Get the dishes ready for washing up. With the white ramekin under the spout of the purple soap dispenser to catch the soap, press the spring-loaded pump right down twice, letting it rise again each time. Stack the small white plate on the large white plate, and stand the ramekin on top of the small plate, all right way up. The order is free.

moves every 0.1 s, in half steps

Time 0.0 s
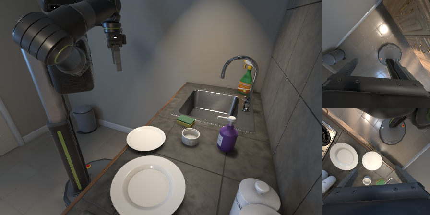C529 R454543416500600500465500593110e432510350 L407570576500600500535500406110e349470586

R496500499 L497500500
R496494499e500496500 L497494500
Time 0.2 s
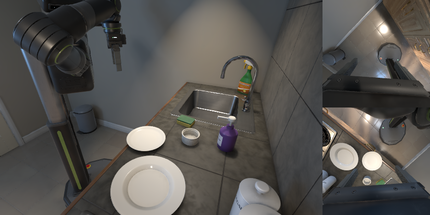C529 R453543416500600500464500593110e432510350 L407570576500600500535500406110e350470586

R498480499e500480500 L497480500e500480500
R497464500e497462500 L496464502e500466500
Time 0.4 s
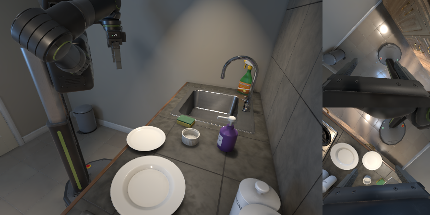C529 R454540416500600500464500593110e431508350 L407567576500600500535500406110e349469586

R496454499e492450501 L496454502e500458500
R496454499e492448501 L494454500e501456498
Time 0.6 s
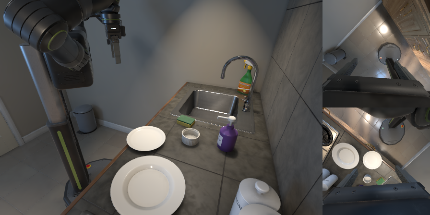C529 R454535416500600500464500593110e430502350 L407561576500600500535500406110e349464586

R497462500e510466501 L496462499e508456499
R497478500e514484499 L497478500e510468498
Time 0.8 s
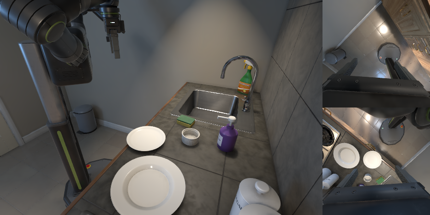C529 R453531416500600500465500593110e431498350 L407557576500600500535500406110e349459586

Re506496500
hold
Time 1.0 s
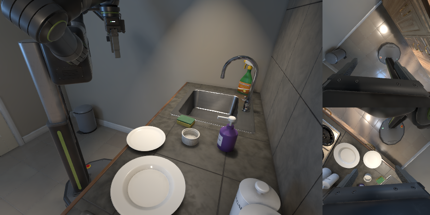C529 R454531416500600500464500593110e432497350 L407557576500600500535500406110e350458586

hold
hold
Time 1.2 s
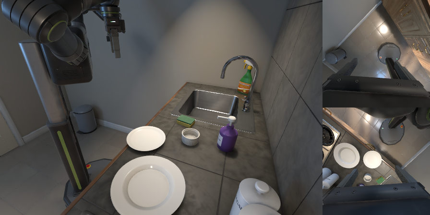C529 R454531416500600500464500593110e432498350 L407557576500600500535500406110e349458586

hold
hold
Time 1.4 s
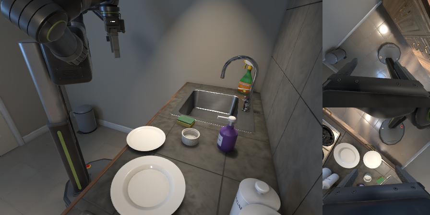C529 R453531416500600500464500593110e432498350 L407557576500600500535500406110e349458586

R497502503502500501500
R498510511506502505500
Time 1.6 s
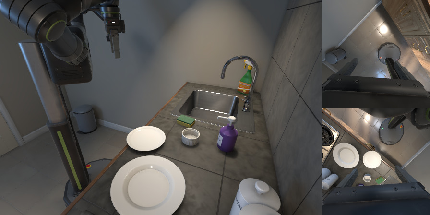C529 R454531417499600501465499594110e431497350 L407557576500600500535500406110e349458586

R496516520511504509500e521520500
R495524530515506513500e528528501
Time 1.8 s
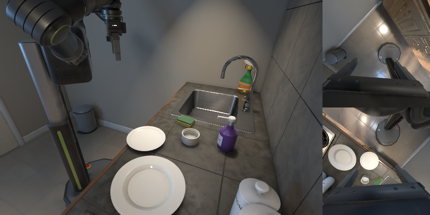C529 R453534420495600506467492594110e433499350 L407557576500600500535500406110e349458586

R494530537520510520500
R489534546523512525500
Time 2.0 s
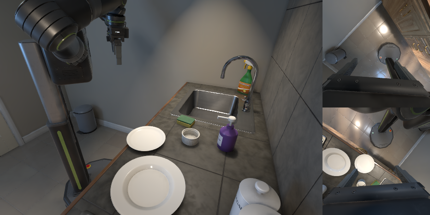C529 R453538424486598514472482594110e436502350 L407557576500600500535500406110e350458586

R485536553528516529500
R482538561529520533500
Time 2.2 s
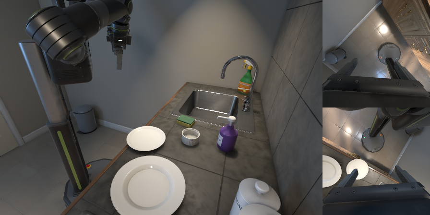C529 R452542431476594526481469593110e440507350 L407557576500600500535500406110e350458586

R478536565531524540500
R476532570533530547500
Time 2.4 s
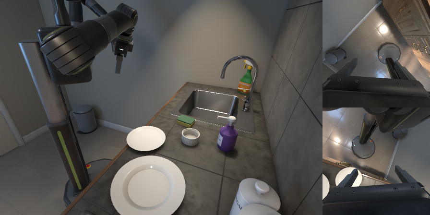C529 R449546438464584540497456590110e444516350 L407557576500600500535500406110e349458586

R476526570533536553500
R478520571534540559500
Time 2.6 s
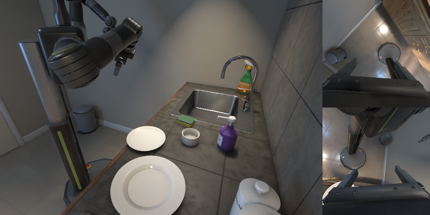C529 R447549446454569556520447582110e445525350 L407557576500600500535500406110e349458586

R483514568534544564500
R493508563533550571500
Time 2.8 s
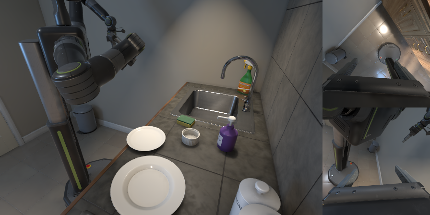C529 R446550454450548572548446569110e444537350 L407557576500600500535500406110e349458586

R504504554530554579500
R517504544528554583500
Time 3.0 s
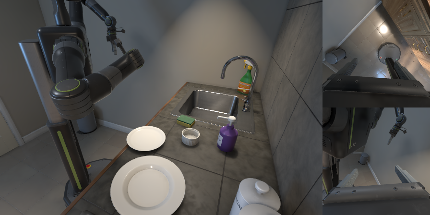C529 R447551460455523586576459551110e439547349 L407557576500600500535500406110e349458586

R531510532526556586500
R544518517525558590500
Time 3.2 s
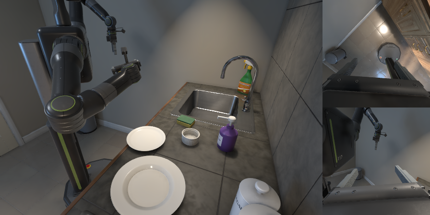C529 R451552463471501596595485529110e430560350 L407557576500600500535500406110e349458586

R552530501523560592500
R557546483522560591500
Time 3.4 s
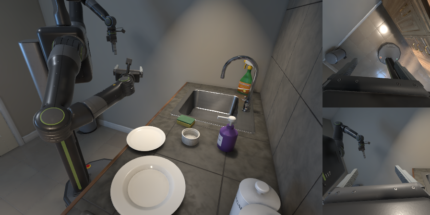C529 R458556462496486599598519506110e418569350 L407557576500600500535500406110e349458586

R554560468522560591500
R549574453522560591500
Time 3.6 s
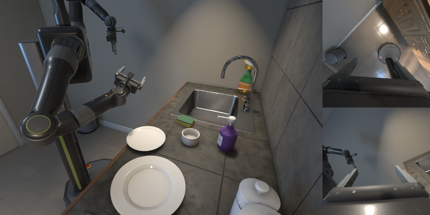C529 R464564458525481595584553488110e404576352 L407557576500600500535500406110e349458586

R538588438522558588500
R523598428521558582500
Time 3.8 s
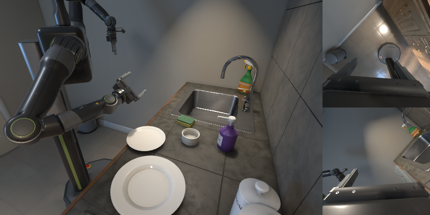C529 R468575450551486585558579478110e389579355 L407557576500600500535500406110e350458586

R507602422520558578500
R490602417519556572500
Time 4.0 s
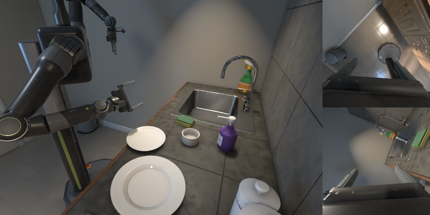C529 R469586441571498570527593475110e374579359 L407557576500600500535500406110e350458586

R474600417517554565500
R463596420515552558500
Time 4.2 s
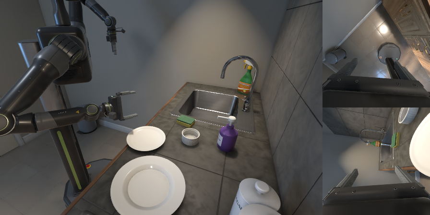C529 R465597432583513555498598480110e362577363 L407557576500600500535500406110e350458586

R454586425515548553500
R448574431512542547500
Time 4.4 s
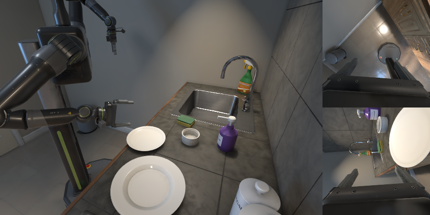C529 R460607424587527541476596488110e352574368 L407557576500600500535500406110e350457586

R448562441508538539500
R450550451508532531500
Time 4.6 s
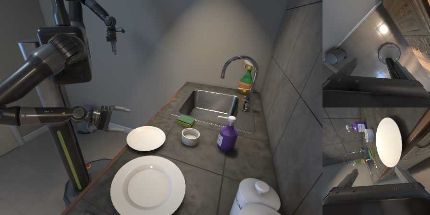C529 R454613418588538529462592495110e344571372 L407557576500600500535500406110e350457586

R458538460507526525500
R467528471504520520500
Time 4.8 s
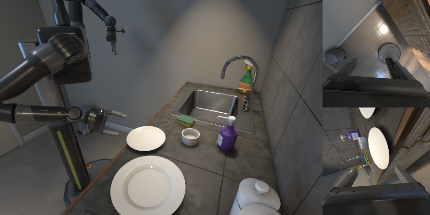C529 R450617414586545523453588502110e340568374 L406557576500600500535500406110e350457586

R479518482502512513500
R489508491
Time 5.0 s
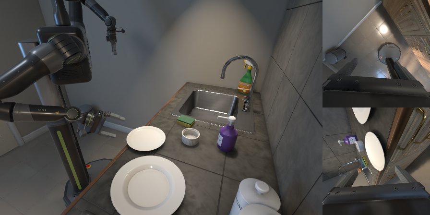C529 R448619413585548520450587504110e338567376 L406557576500600500535500406110e350457586

hold
hold
hold
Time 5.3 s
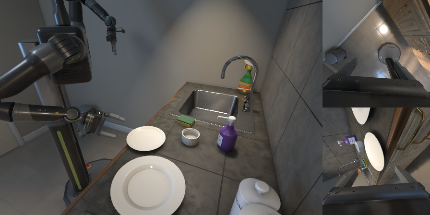C529 R448619413585548520450587504110e338566376 L407557576500600500535500406110e350457586

R504510501500502500460
R509524502500502500460
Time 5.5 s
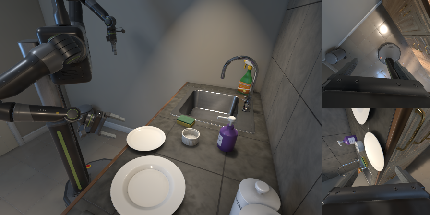C529 R448620413585548519450587504110e338568377 L407557576500600500535500406110e350457586

R514538505498500499460
R522546506
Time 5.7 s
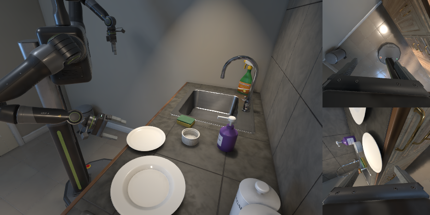C529 R450624413586548519450587504099e338572380 L406557576500600500535500406110e350457586

R526540507500500500460
R529530507500500500460
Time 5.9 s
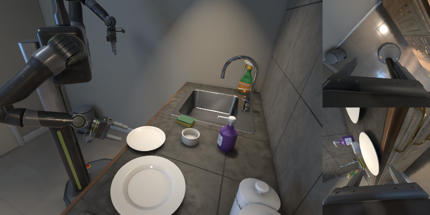C529 R453629414586548519451587504070e341577382 L406557576500600500535500406110e350458586

R530526505500500500460
R529522504500500500460
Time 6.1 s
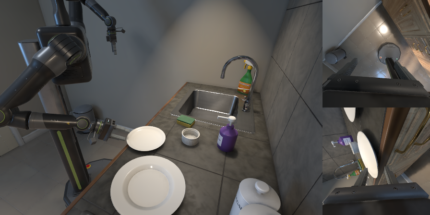C529 R456632415586548519451587504041e344581383 L407557576500600500535500406110e350458586

R521516503502500501460
R513510503
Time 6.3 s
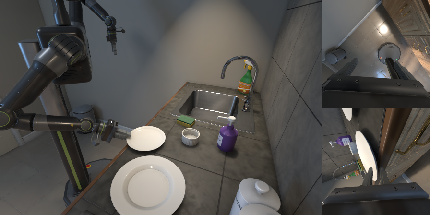C529 R459634415586548519451587504012e346584383 L407557576500600500535500406110e350458586

R504504501
hold
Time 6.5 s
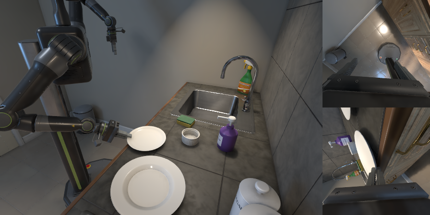C529 R460634416586548519450587504004e347585384 L407557576500600500535500406110e350457586

hold
R498500499500500500500
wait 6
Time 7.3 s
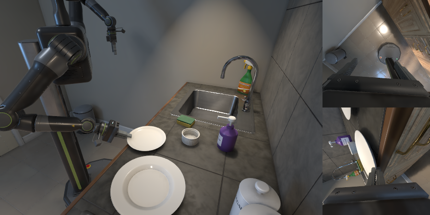C529 R460634416586548519451587503003e347585384 L407557576500600500535500406110e350458586

R497490497
R498476496
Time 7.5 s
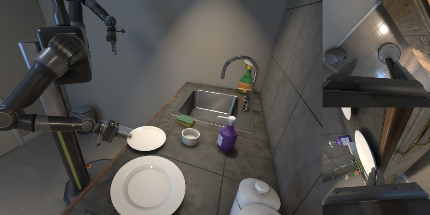C529 R460634416586548519451587504003e347584383 L407557576500600500535500406110e350458586

R502460489500506500500
R507448477500512500500
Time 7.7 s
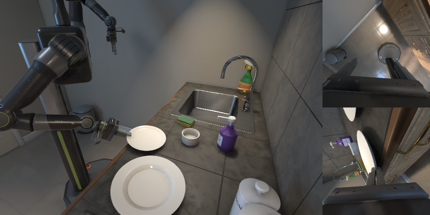C529 R460630414585549517449586505003e347582380 L407557576500600500535500406110e350458586

R515448455500520497500
R522456435500528497500
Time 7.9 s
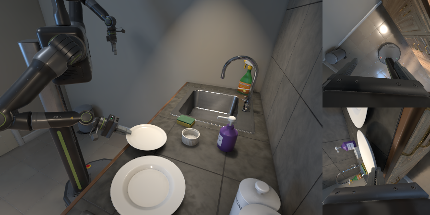C529 R461625410586550511449586509003e350579374 L407557576500600500535500406110e350458586

R527472420500534497500
R531484413500536494500
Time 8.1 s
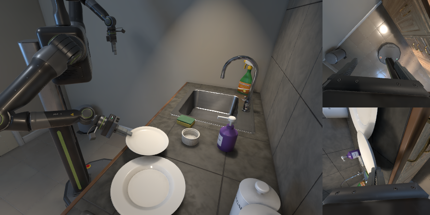C529 R464622401586551499450585515003e355576367 L407557576500600500535500406110e350458586

R532492408500536494500
R529496409500536497500
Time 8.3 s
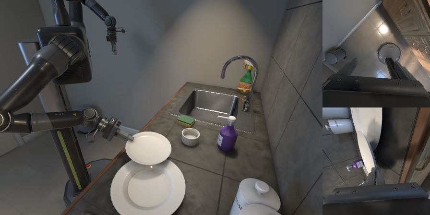C529 R468621391586550487453586523003e361573361 L407557576500600500535500406110e350458586

R529498409498536499500
R528498410497536497500
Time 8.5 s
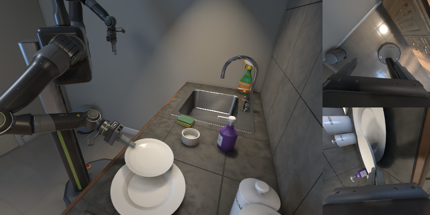C529 R471621381582551475456585529003e368571356 L407557576500600500535500406110e350458586

R525504413497536497500
R521510421498532496500
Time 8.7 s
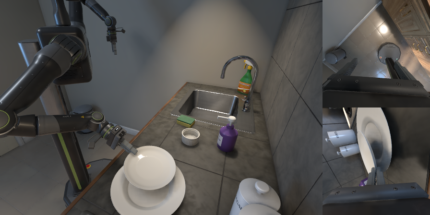C529 R474622371578551464461585535003e374569352 L407557576500600500535500406110e350458586

R514510441498524496500
R506508463497516497500
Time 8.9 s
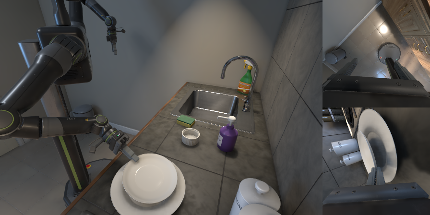C529 R476624364574551456465585539003e378569351 L407557576500600500535500406110e350458586

R502502483
hold
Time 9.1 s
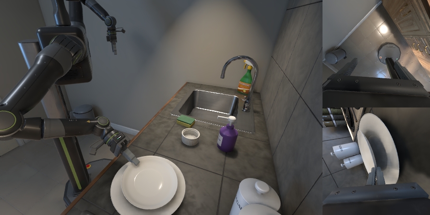C529 R477625361573550454466585540003e379570351 L407557576500600500535500406110e350458586

hold
hold
R499496502
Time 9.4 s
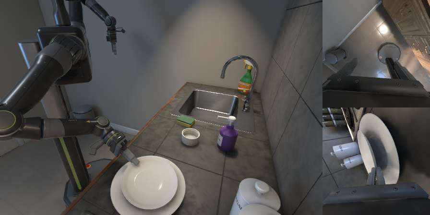C529 R476625362573550454466585539003e379569351 L407557576500600500535500406110e350458586

R499496502497500497500
R497498500
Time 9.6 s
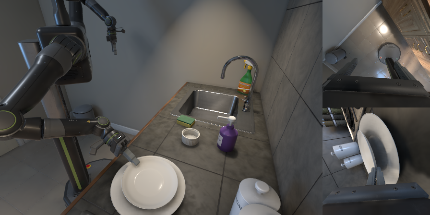C529 R477625362573550454466586539003e379570351 L407557576500600500535500406110e350458586

R497502500
R497508503
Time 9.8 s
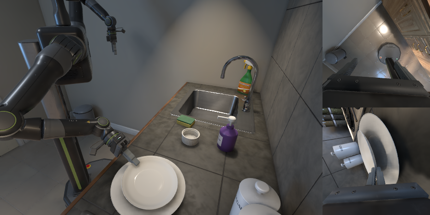C529 R477625362573550454466586539003e378570352 L407557576500600500535500406110e350458586

R497512503
R497512503
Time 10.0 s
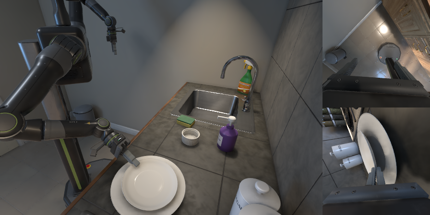C529 R477627362573550454466586539003e377573353 L407557576500600500535500406110e350458586

R497510503
R497506500500500500510
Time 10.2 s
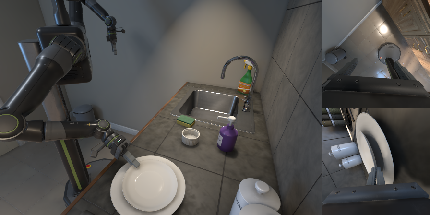C529 R477629362574550454466586539003e377575355 L407557576500600500535500406110e350458586

hold
hold
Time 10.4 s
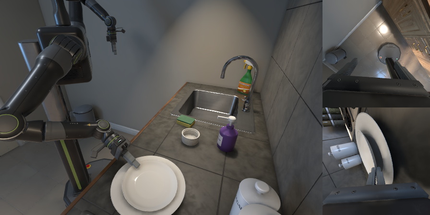C529 R477629362573550454466586539004e377574355 L407557576500600500535500406110e350458586

hold
R497498500
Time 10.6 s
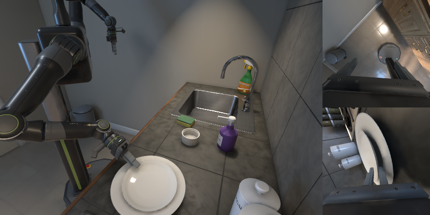C529 R476629362573550454466586539014e377574355 L407557576500600500535500406110e350457586

hold
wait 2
R495496503
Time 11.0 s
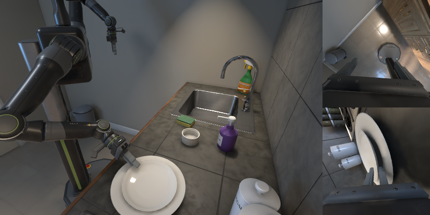C529 R476629362573550454466586539014e377575355 L407557576500600500535500406110e350457586

R489496509
R483494517
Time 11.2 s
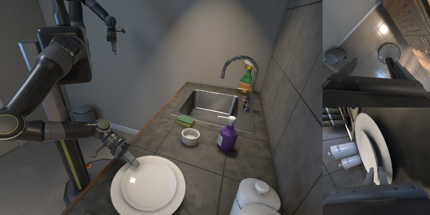C529 R476629363573550454466586539014e376575355 L407557576500600500535500406110e350457586

R477490523
R478480526496498502500
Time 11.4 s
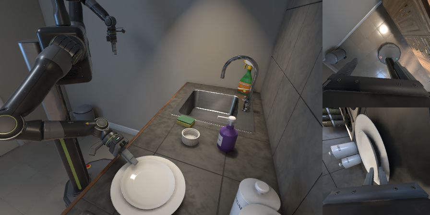C529 R473628365573550454466586539014e373576357 L407557576500600500535500406110e350458586

R479470524492494506500
R483458522487488512500
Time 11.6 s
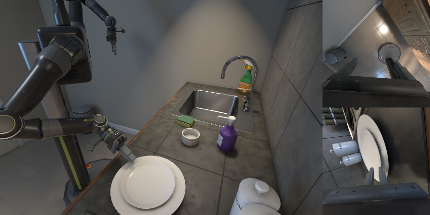C529 R471625368573550454463586536013e372575357 L407557576500600500535500406110e350458586

R493448523483482517500
R513452527480480520500
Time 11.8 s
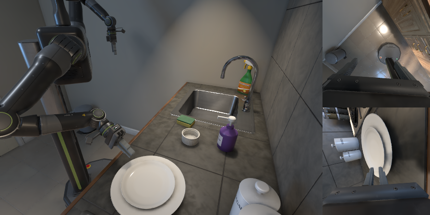C529 R470619371573552456456585527013e374571354 L407557576500600500535500406110e350457586

R529464533479480521500
R544474541477480520500
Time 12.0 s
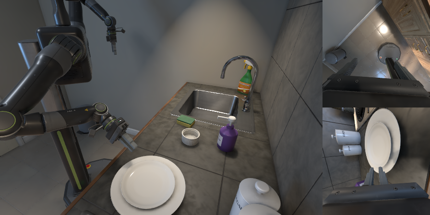C529 R474615374572554457447583516013e380571352 L407557576500600500535500406110e350458586

R551478545477480520500
R554480547479478521500
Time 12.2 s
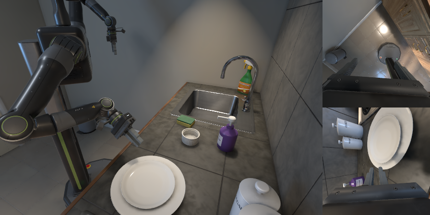C529 R480613379571556458440580505013e386577354 L407557576500600500535500406110e350457586

R554482547479478521500
R553486546477478520500
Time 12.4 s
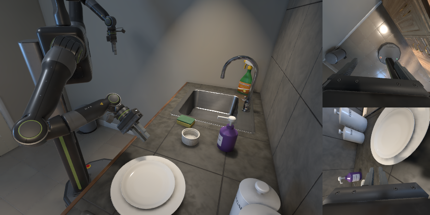C529 R486611385570559459433574493013e394583358 L407557576500600500535500406110e350458586

R553488546477478520540
R553494546479480521540
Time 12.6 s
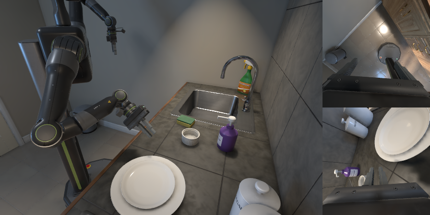C529 R492610390568561460429567481013e402591364 L407557576500600500535500406110e350458586

R554498547479480521540
R554498547477478520540
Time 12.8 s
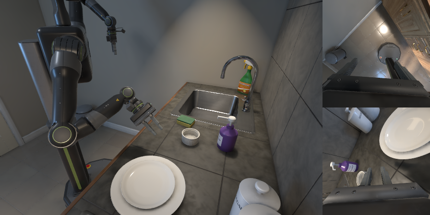C529 R499610395566563460425559470033e410597372 L407557576500600500535500406110e350458586

R554498547477478520540
R553500546477478520540
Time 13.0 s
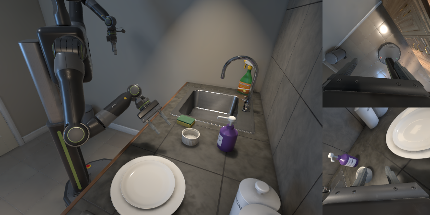C529 R505610400565565460424550458053e417602381 L407557576500600500535500406110e350458586

R553500546477478520540
R554500547479480521540
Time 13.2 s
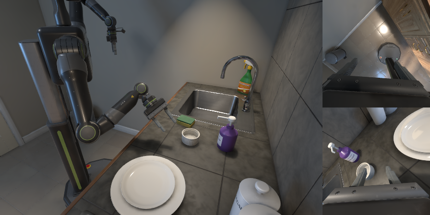C529 R511610406563566459424540448063e424605390 L407557576500600500535500406110e349458586

R554500544479480521540
R555506537477478520532
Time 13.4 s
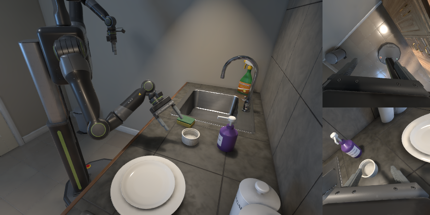C529 R518610411560568458426528439092e431607398 L407557576500600500535500406110e349458586

R554512529477478520500
R554522518480480520500
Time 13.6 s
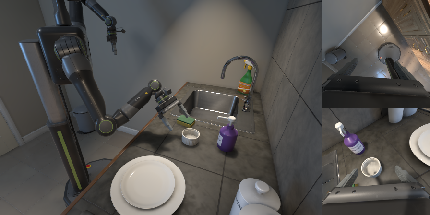C529 R524612414558569457429516431110e436607404 L407557576500600500535500406110e349458586

R550528509481482518500
R537524503485486514500
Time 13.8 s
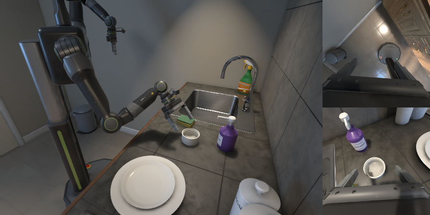C529 R530615416556570456434506426110e441606408 L407557576500600500535500406110e349458586

R523514501491490508500
R508506499
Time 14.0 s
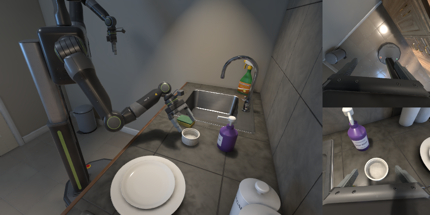C529 R533617416555571455436500423110e442605409 L407557576500600500535500406110e349458586

hold
hold
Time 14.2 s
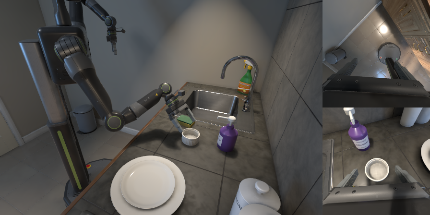C529 R534617416555571455437500422110e443605409 L407557576500600500535500406110e349458586

hold
R503510497
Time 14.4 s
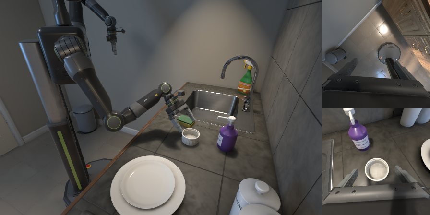C529 R534617416555570455437500423110e443605409 L407557576500600500535500406110e349458586

R507522492
R509534489
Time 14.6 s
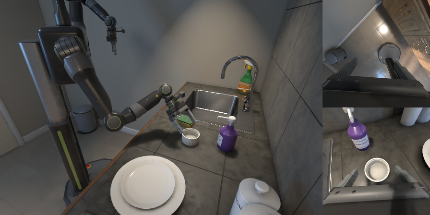C529 R534620415555571455437500423110e442605409 L407557576500600500535500406110e349458586

R513542485
R514540483
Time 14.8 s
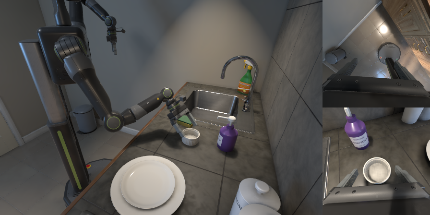C529 R536625414555570455437500423110e442605409 L407557576500600500535500406110e349458586

R514532483500500500466
R511522488
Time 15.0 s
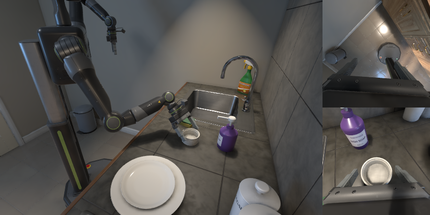C529 R538629412555571455437500423110e442605408 L407557576500600500535500406110e349458586

R507512492
hold
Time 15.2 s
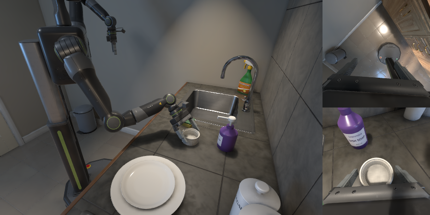C529 R539630411555571455437500423110e442605408 L407557576500600500535500406110e349458586

hold
hold
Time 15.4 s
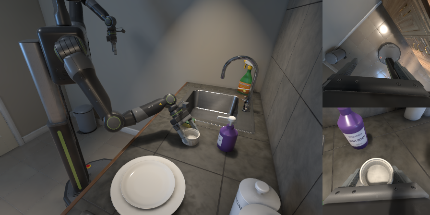C529 R539630411555571455437500423089e442605408 L407557576500600500535500406110e349458586

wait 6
R497496500
hold
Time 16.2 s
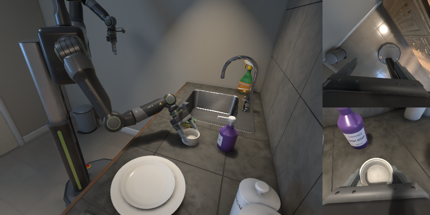C529 R539630411555571455437500423089e442605408 L407557576500600500535500406110e349458586

hold
R501488498
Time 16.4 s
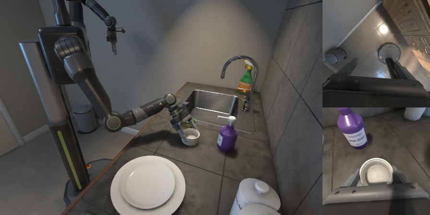C529 R539630411555571455437500423089e442605408 L407557576500600500535500406110e349458586

R507480498500498500500
R527474497500492500500
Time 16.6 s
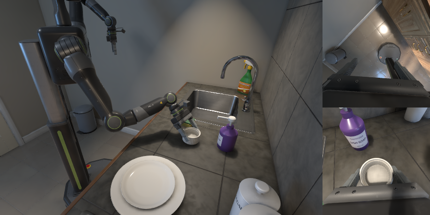C529 R541628411555571456438500422089e443604408 L407557576500600500535500406110e349458586

R548472497500488500500
R565484496500484500500
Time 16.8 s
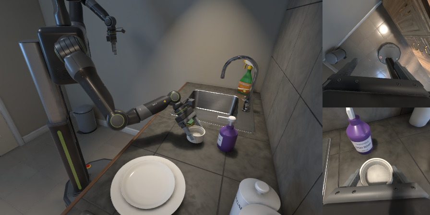C529 R547625411557571459442500418088e448601407 L407557576500600500535500406110e349458586

R573498492500480500500
R558504495501484498500
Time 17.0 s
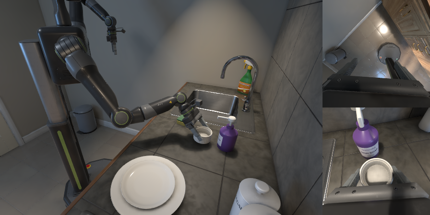C529 R556626410560571463448499415088e453598406 L407557576500600500535500406110e349458586

R535502496501490498500
R514500499
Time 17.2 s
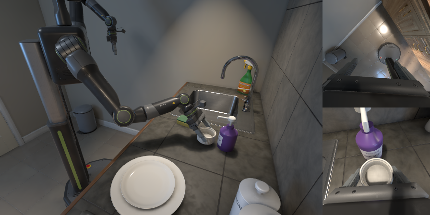C529 R559627410561571465451500413088e455596406 L407557576500600500535500406110e349458586

R500498500498498499500
hold
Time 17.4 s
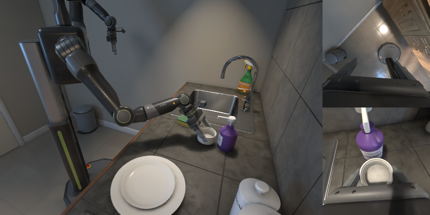C529 R559627410562571465451500413089e456596406 L407557576500600500535500406110e349458586

hold
R503502497
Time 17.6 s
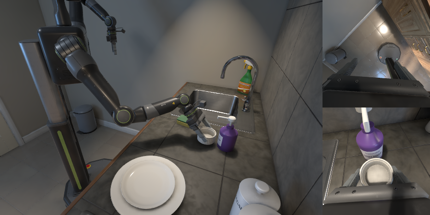C529 R559627410562570465451500413089e455596406 L407557576500600500535500406110e349458586

R507506495
R505510497
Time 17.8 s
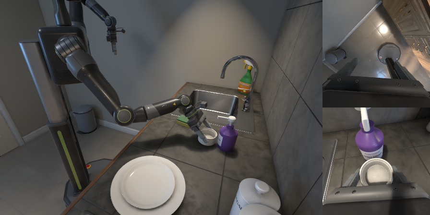C529 R560628409562571465451500413088e456596407 L407557576500600500535500406110e349458586

R504510498
R501508498
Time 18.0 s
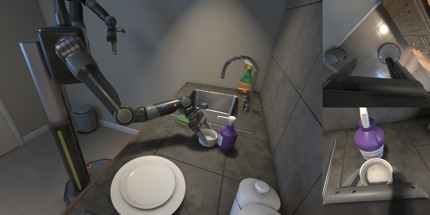C529 R561630409562570465451500413088e456595407 L407557576500600500535500406110e349458586

R497504500500500500515
R497502500
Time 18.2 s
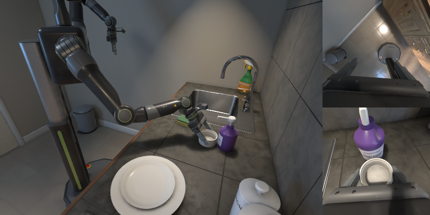C529 R561630409562571465451500413089e456595407 L407557576500600500535500406110e349458586

hold
hold
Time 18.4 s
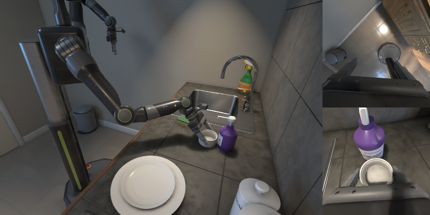C529 R561630409562571465451500413100e457595408 L407557576500600500535500406110e349458586

hold
hold
hold
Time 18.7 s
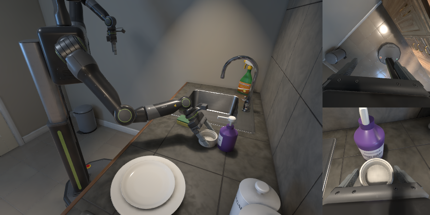C529 R561631409562571465451500413103e457595408 L407557576500600500535500406110e349458586

hold
R492490503
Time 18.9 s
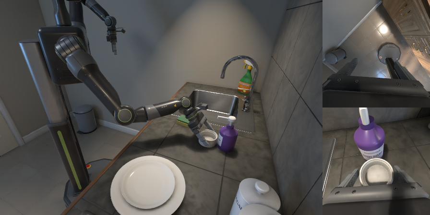C529 R561630409562571465451500413103e457595408 L407557576500600500535500406110e349458586

R486478507
R482462508
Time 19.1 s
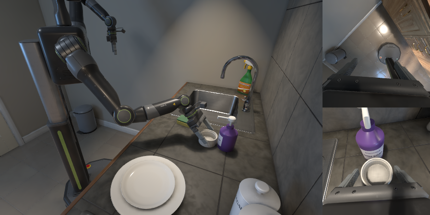C529 R559627410562571465451500413103e456596407 L407557576500600500535500406110e349458586

R478444510
R483428507
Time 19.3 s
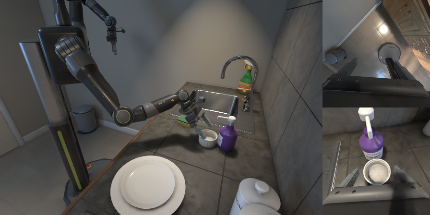C529 R557621411562570465451500413103e455596406 L407557576500600500535500406110e349458586

R492418501500500500460
R498410499500500500460
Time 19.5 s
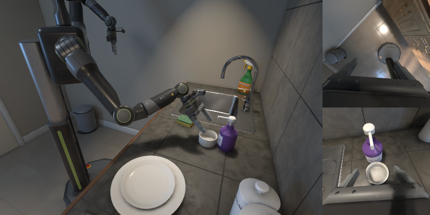C529 R557611411562570465451500413103e457594404 L407557576500600500535500406110e349458586

R503406497500500500460
R503408497500500500460
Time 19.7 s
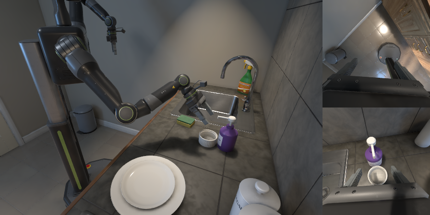C529 R557601411562570465451500413078e460590402 L407557576500600500535500406110e349458586

R503414497502500501460
R500436497502500501460
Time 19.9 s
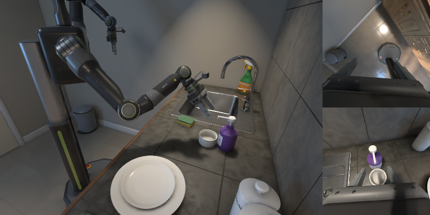C529 R558592411562571466451500413063e464586401 L407557576500600500535500406110e349458586

R498460499500500500460
R498480499498500499460
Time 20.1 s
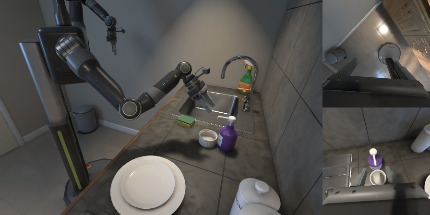C529 R558589411562571466451500413047e466584400 L407557576500600500535500406110e349458586

R498492499500500500460
R497498500500500500461
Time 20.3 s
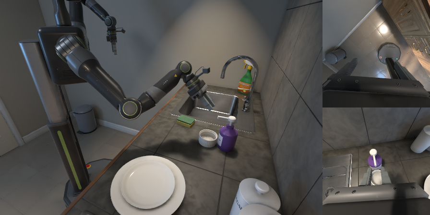C529 R558588411562571466451500413018e466584400 L407557576500600500535500406110e349458586

hold
hold
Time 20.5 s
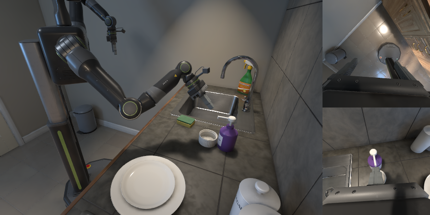C529 R558588411562571466451500413000e466584400 L407557576500600500535500406110e349458586

hold
R511498494
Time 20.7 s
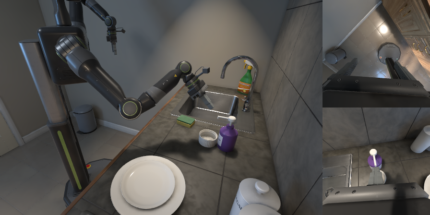C529 R558588411562571466452500413000e466584400 L407557576500600500535500406110e349458586

R527498487
R549498477
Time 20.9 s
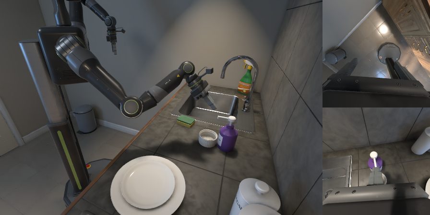C529 R562588409562571466451500413000e468582401 L407557576500600500535500406110e349458586

R569500470
R571502467
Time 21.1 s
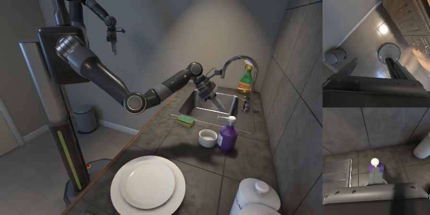C529 R571589405562571466451500413000e471578402 L407557576500600500535500406110e349458586

R564506469
R542516479
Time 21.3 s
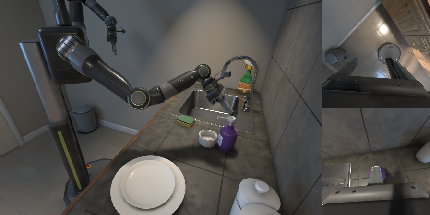C529 R578590402561571466451500413000e475574404 L407557576500600500535500406110e349458586

R519528490
R504534498
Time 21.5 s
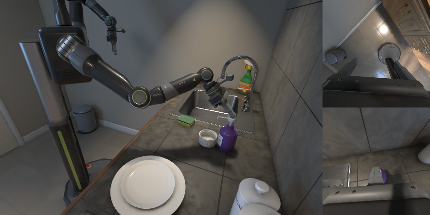C529 R580594401562571466451500413000e476573405 L407557576500600500535500406110e349458586

R497534500
R496532499
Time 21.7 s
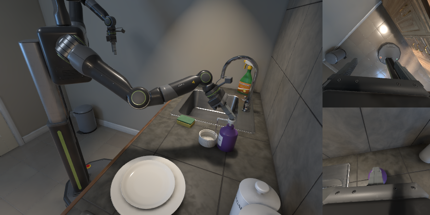C529 R579596401563570465452500412000e475574405 L406557576500600500535500406110e349458586

R496530499
hold
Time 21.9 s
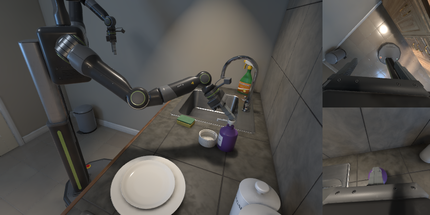C529 R579596402563569465452500412000e475575406 L406557577500600500535500406110e349458586

R497524497502502504500
hold
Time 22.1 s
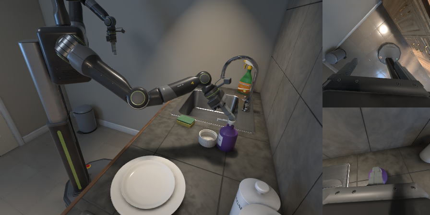C529 R579596402563569465451500413000e475575406 L406557577500600500535500406110e349458586

hold
hold
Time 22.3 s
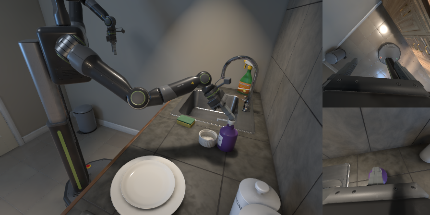C529 R579596402563569465451500413000e475575406 L406557577500600500535500406110e350458586

R497508497
R497492497
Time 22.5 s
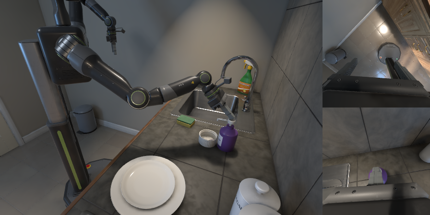C529 R579596402563569465451500413000e475575406 L407557577500600500535500406110e350458586

R498478496
R495474496
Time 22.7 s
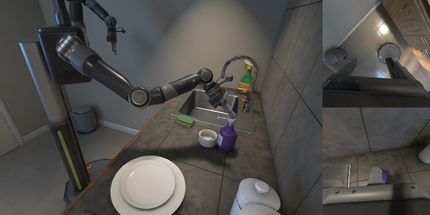C529 R580593402562570465451500413000e476573406 L407557576500600500535500406110e349458586

R495478496
R496490499
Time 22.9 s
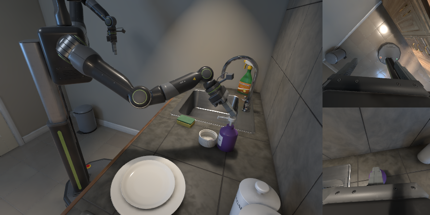C529 R580592401562571465451500413000e476573405 L407557576500600500535500406110e349458586

R496510502
R497528500
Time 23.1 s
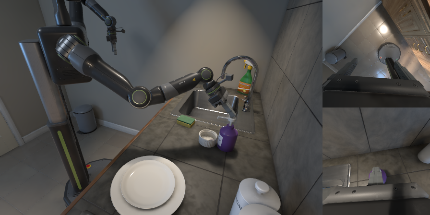C529 R579594401562571465451500413000e476573405 L407557576500600500535500406110e349458586

R497536500
R496536499
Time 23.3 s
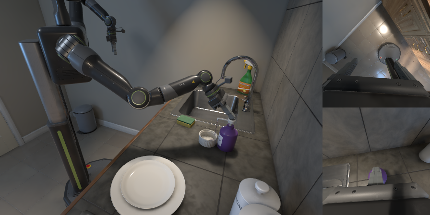C529 R579596401563570465451500413000e475574406 L406557576500600500535500406110e349458586

R497530497
R498524499
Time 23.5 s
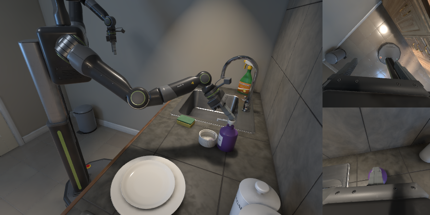C529 R579596401563569465451500413000e475575406 L406557577500600500535500406110e349458586

hold
hold
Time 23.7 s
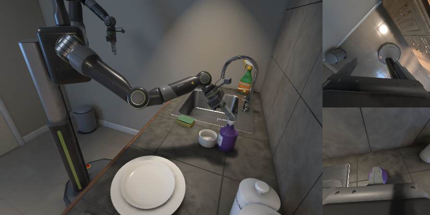C529 R580596402563569465451500413000e475575406 L406557577500600500535500406110e349458586

hold
R495514496
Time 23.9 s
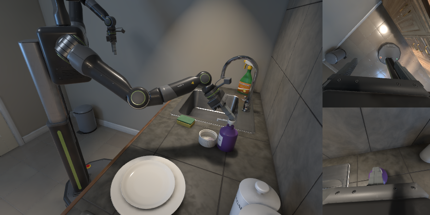C529 R580596402563569465451500413000e475575406 L406557577500600500535500406110e350458586

R495502496
R495482496
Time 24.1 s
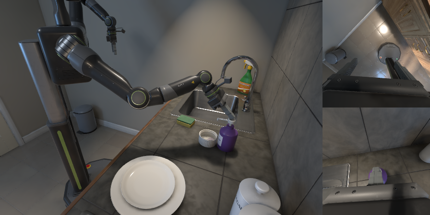C529 R579595402563570465451500413000e475574406 L407557577500600500535500406110e350458586

R490466499
R471464509
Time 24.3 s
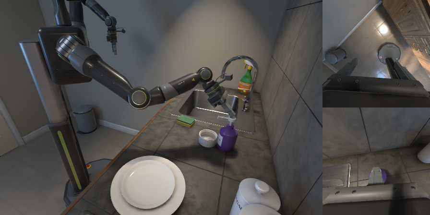C529 R578592402562570465451500413000e476573405 L407557576500600500535500406110e349458586

R449470519500500500540
R428484530500500500540
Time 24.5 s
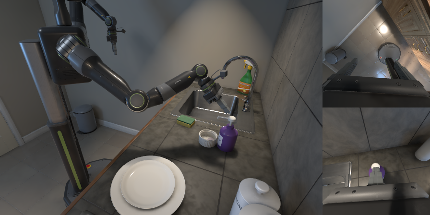C529 R572589404562570465451500413000e473576403 L407557576500600500535500406110e349458586

R417500537500500500540
R423520534500500500540
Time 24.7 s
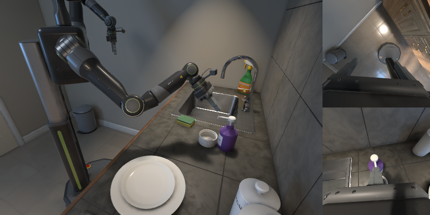C529 R563590409562570465451500413000e469581401 L407557576500600500535500406110e349458586

R438538526502500501540
R460562518502500501540
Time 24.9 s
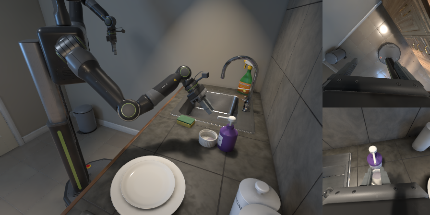C529 R557595411562571466451500413029e464586401 L407557576500600500535500406110e349458586

R478582510500500500540
R488590505500500500540
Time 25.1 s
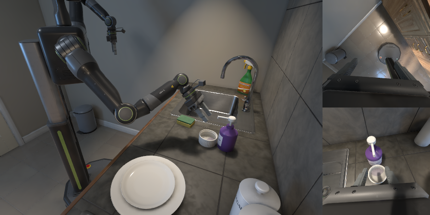C529 R555605412562571466451500413058e460591402 L407557576500600500535500406110e349458586

R489582504500500500540
R490562502500500500540
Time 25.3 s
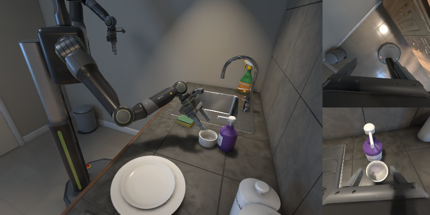C529 R554614413562571466451500413087e456595404 L407557576500600500535500406110e349458586

R494538500500500500527
R497516500
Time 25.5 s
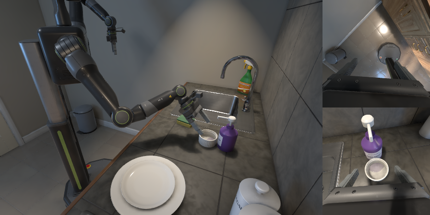C529 R554617413562571465451500413106e454596405 L407557576500600500535500406110e349458586

hold
R497498500
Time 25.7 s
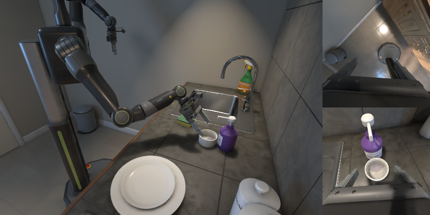C529 R554618413562571466451500413106e454596405 L407557576500600500535500406110e349458586

hold
R498500499
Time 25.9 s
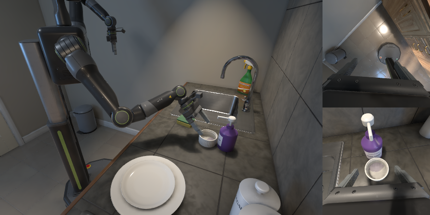C529 R554618413562571466451500413106e454596405 L407557576500600500535500406110e349458586

R503508497
R507518495
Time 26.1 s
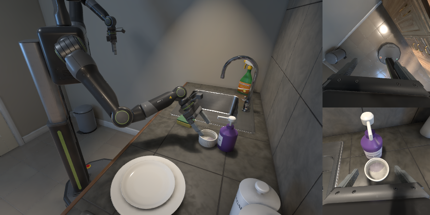C529 R555619412562571466451500413106e454596405 L407557576500600500535500406110e349458586

R512532492
R518542489
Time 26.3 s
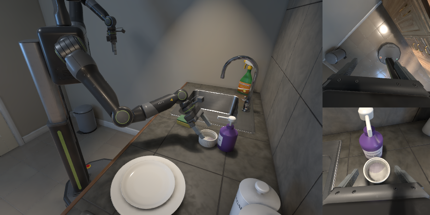C529 R557623411562571466451500413106e455596406 L407557576500600500535500406110e349458586

R519540487
R518532489500500500469
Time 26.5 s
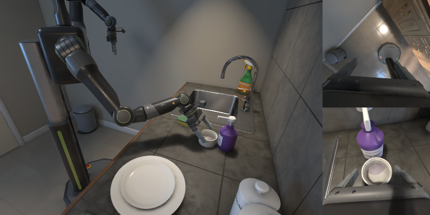C529 R559628410562571465451500413106e455596407 L407557576500600500535500406110e349458586

R511522491
R505510494
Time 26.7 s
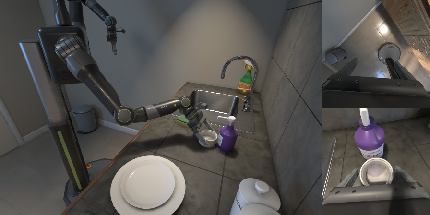C529 R561630409562571466451500413106e456596407 L407557576500600500535500406110e349458586

R503502497
hold
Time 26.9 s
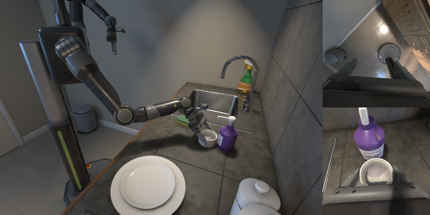C529 R561631409562571465451500413089e457595407 L407557576500600500535500406110e349458586

hold
R497498500
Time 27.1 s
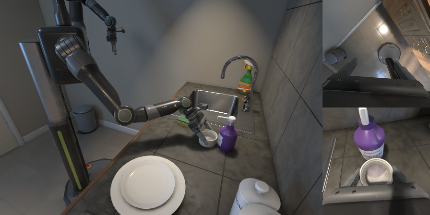C529 R561631409562571466451500413089e457595407 L407557576500600500535500406110e349458586

hold
hold
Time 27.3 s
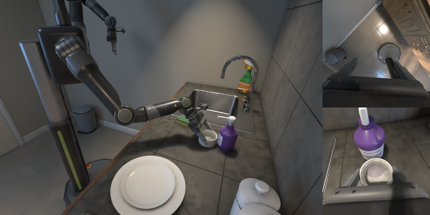C529 R561631409562571466451500413089e457595407 L407557576500600500535500406110e349458586

hold
hold
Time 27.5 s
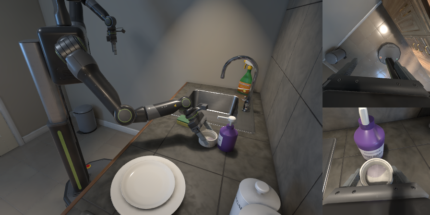C529 R561631409562571466451500413089e457595407 L407557576500600500535500406110e349458586

R496488502
R493478502
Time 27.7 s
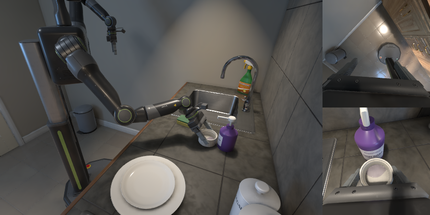C529 R561629409562571466451500413089e457595407 L407557576500600500535500406110e349458586

R489462498500502500500
R481450491500504500500
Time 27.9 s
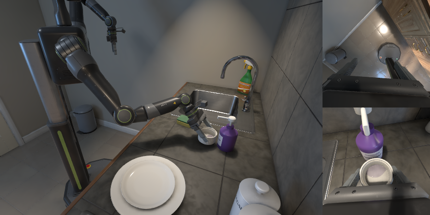C529 R559625409561571465450500413089e456595406 L407557576500600500535500406110e349458586

R466454475498508499500
R450470459498514499500
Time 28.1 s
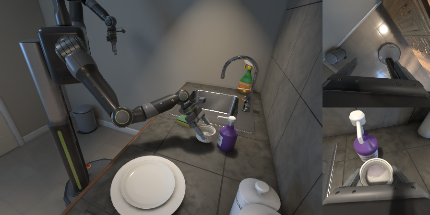C529 R555621406560571462447500415089e455595403 L407557576500600500535500406110e349458586

R438482446500516500500
R432488438500518500500
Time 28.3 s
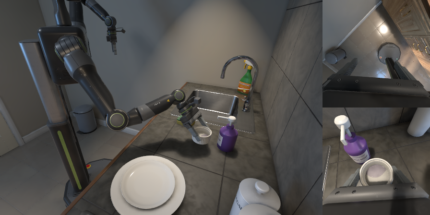C529 R548619399557571459442500419089e451596397 L407557576500600500535500406110e349458586

R430492434500520500500
R430494434500522500500
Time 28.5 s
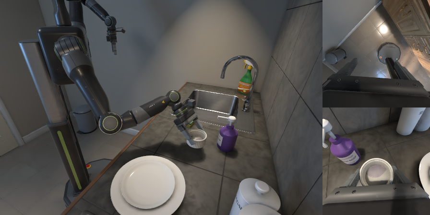C529 R540618392554571455436500423089e446596390 L407557576500600500535500406110e349458586

R429496435500522500500
R427498434500520500500
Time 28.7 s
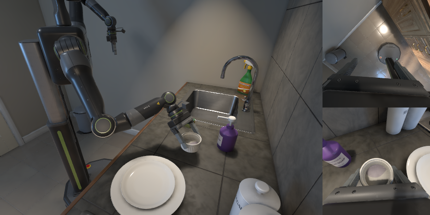C529 R533618385550571451430500429089e441595384 L407557576500600500535500406110e349458586

R427498434500520500500
R429498435500520500500
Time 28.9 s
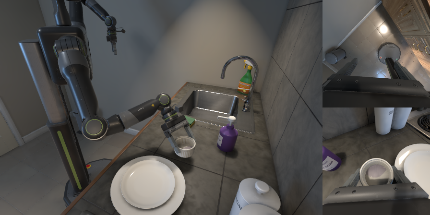C529 R525618378547571447425501434089e436592376 L407557576500600500535500406110e349458586

R429498435500520500500
R429498435499520502500
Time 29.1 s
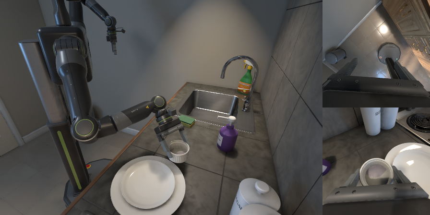C529 R517619370542571444420500440089e431589369 L407557576500600500535500406110e349458586

R429500438499520502500
R429502438500520500500
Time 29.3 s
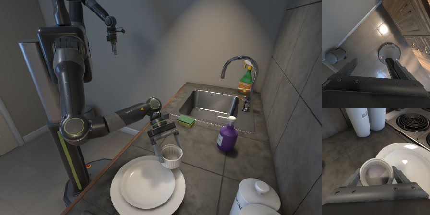C529 R509619363538571440415500447089e426584362 L407557576500600500535500406110e349458586

R428506437498520499500
R429508438498520499500
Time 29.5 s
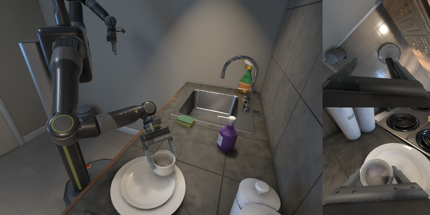C529 R502620356533571437412500453089e421578356 L407557576500600500535500406110e349458586

R432508441500520500500
R437506445500518500500
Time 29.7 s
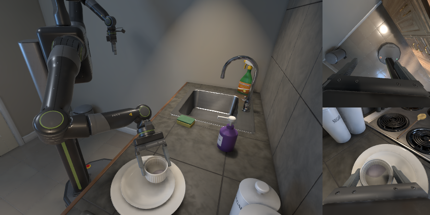C529 R494621350529571435408501460089e416572351 L407557576500600500535500406110e349458586

R453504459499512502500
R470502477499508502500
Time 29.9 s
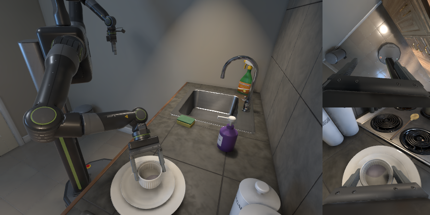C529 R490622345526571434407500464089e413567348 L407557576500600500535500406110e350458586

R484500491
hold
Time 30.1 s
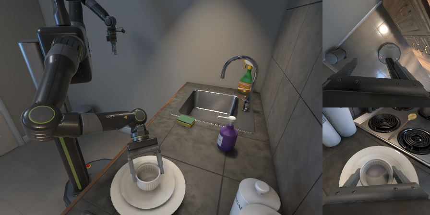C529 R489623345525571434406500465089e413566348 L407557576500600500535500406110e350458586

R497496500
hold
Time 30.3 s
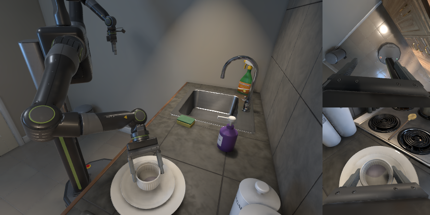C529 R489622345525571434406500465089e413566348 L407557576500600500535500406110e350458586

R496498502
R495504503
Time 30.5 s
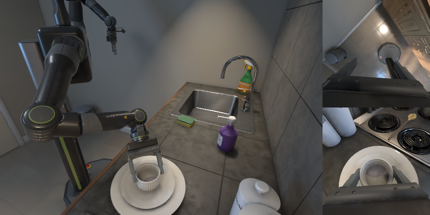C529 R489623345525571434406500465089e413566348 L407557576500600500535500406110e350458586

R493510505
R495514506
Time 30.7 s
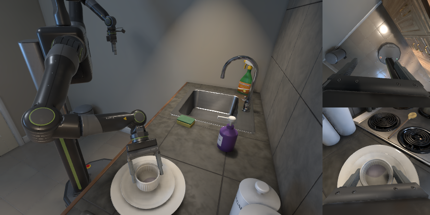C529 R488625345525571434406500465089e412568348 L407557576500600500535500406110e350458586

R495516506
R495512503
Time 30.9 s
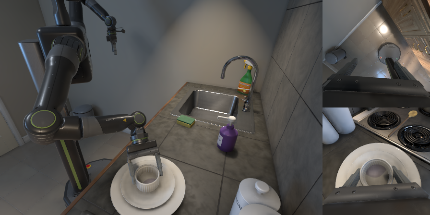C529 R488627345525571434406500465089e411571350 L407557576500600500535500406110e350458586

R496508502501500498519
hold
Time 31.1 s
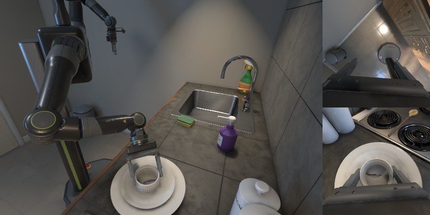C529 R488627345525571434406500465089e411571350 L407557576500600500535500406110e350458586

R497500500500500500500
hold
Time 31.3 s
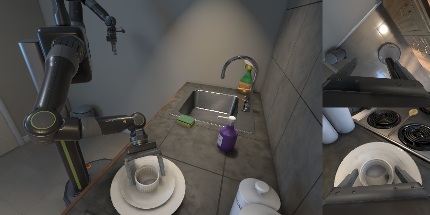C529 R488628345525571434406500465108e411572350 L407557576500600500535500406110e350458586

R499498502
hold
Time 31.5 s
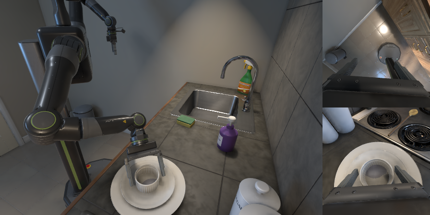C529 R488628345525571434406500465108e411572350 L407557576500600500535500406110e350458586

hold
hold
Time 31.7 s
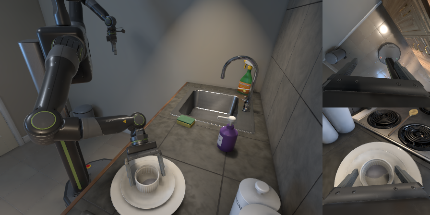C529 R488628345525571434406500465108e411572350 L407557576500600500535500406110e350458586

hold
hold
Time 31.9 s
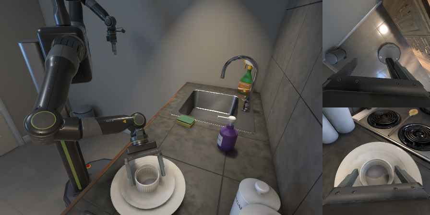C529 R488628345525571434406500465108e411572350 L407557576500600500535500406110e350458586

hold
R497498503
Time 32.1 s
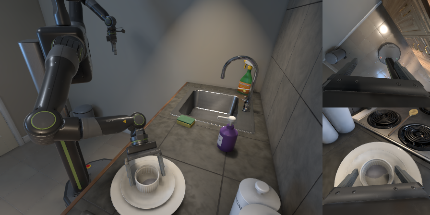C529 R488628345525571434406500465108e411572350 L407557576500600500535500406110e350458586

hold
hold
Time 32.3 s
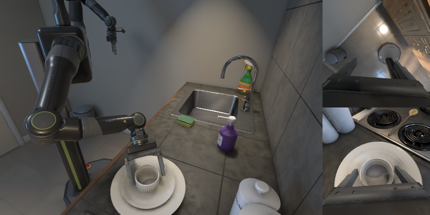C529 R488628346525571434406500465108e411572350 L407557576500600500535500406110e350458586

hold
R496488505
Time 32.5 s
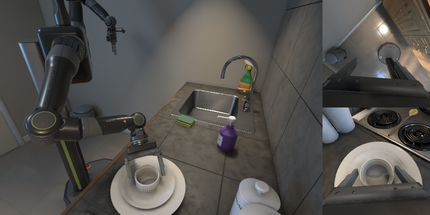C529 R488627346525571434406500465108e411572350 L407557576500600500535500406110e350458586

R494476510
R490456518
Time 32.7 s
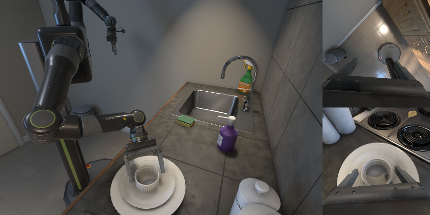C529 R487624347525571434406500465108e411570349 L407557576500600500535500406110e350458586

R489436525
R489422525
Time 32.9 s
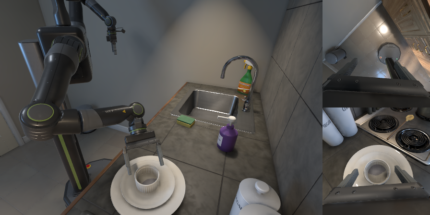C529 R486616350525571434406500465108e413564347 L407557576500600500535500406110e350458586

R489420522
R491438516
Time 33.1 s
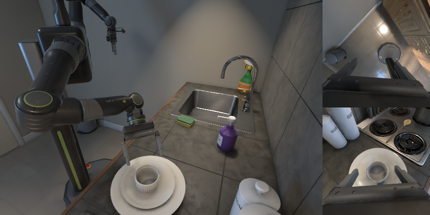C529 R486608352525570434407500464108e417554344 L407557576500600500535500406110e350458586

R494460510
R496480505
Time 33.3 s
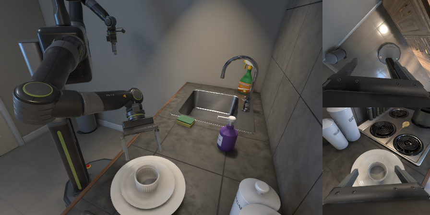C529 R485605353525571434406500465108e419547342 L407557576500600500535500406110e350458586

R497492500
hold
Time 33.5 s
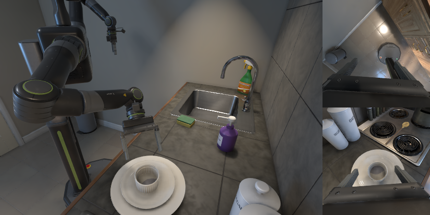C529 R485604353525571434406500465108e420546342 L407557576500600500535500406110e350458586

hold
hold
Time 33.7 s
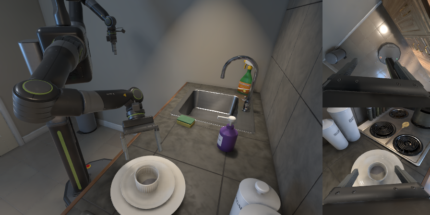C529 R485604353525571434406500465108e420546342 L407557576500600500535500406110e350458586

hold
hold
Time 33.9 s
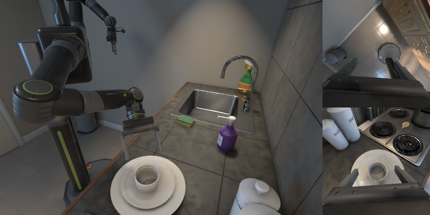C529 R485604353525571434406500465108e420546342 L407557576500600500535500406110e350458586

hold
hold
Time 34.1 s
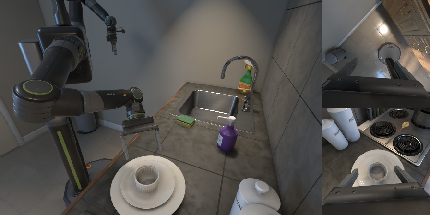C529 R485604353525571434406500465108e420546342 L407557576500600500535500406110e350458586

hold
hold
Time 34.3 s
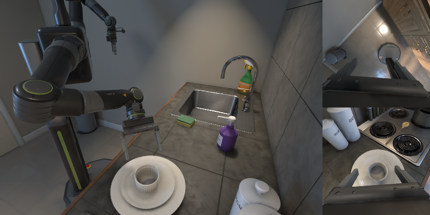C529 R485604353525571434406500465108e420546342 L407557576500600500535500406110e350458586

hold
hold
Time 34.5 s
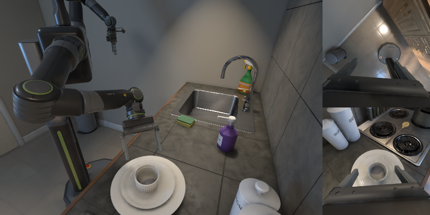C529 R485604353525571434406500465108e420546342 L407557576500600500535500406110e350458586

hold
hold
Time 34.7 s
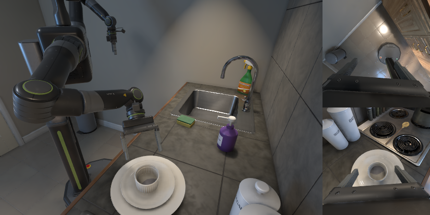C529 R485604353525571434406500465108e420546342 L407557576500600500535500406110e350458586

done
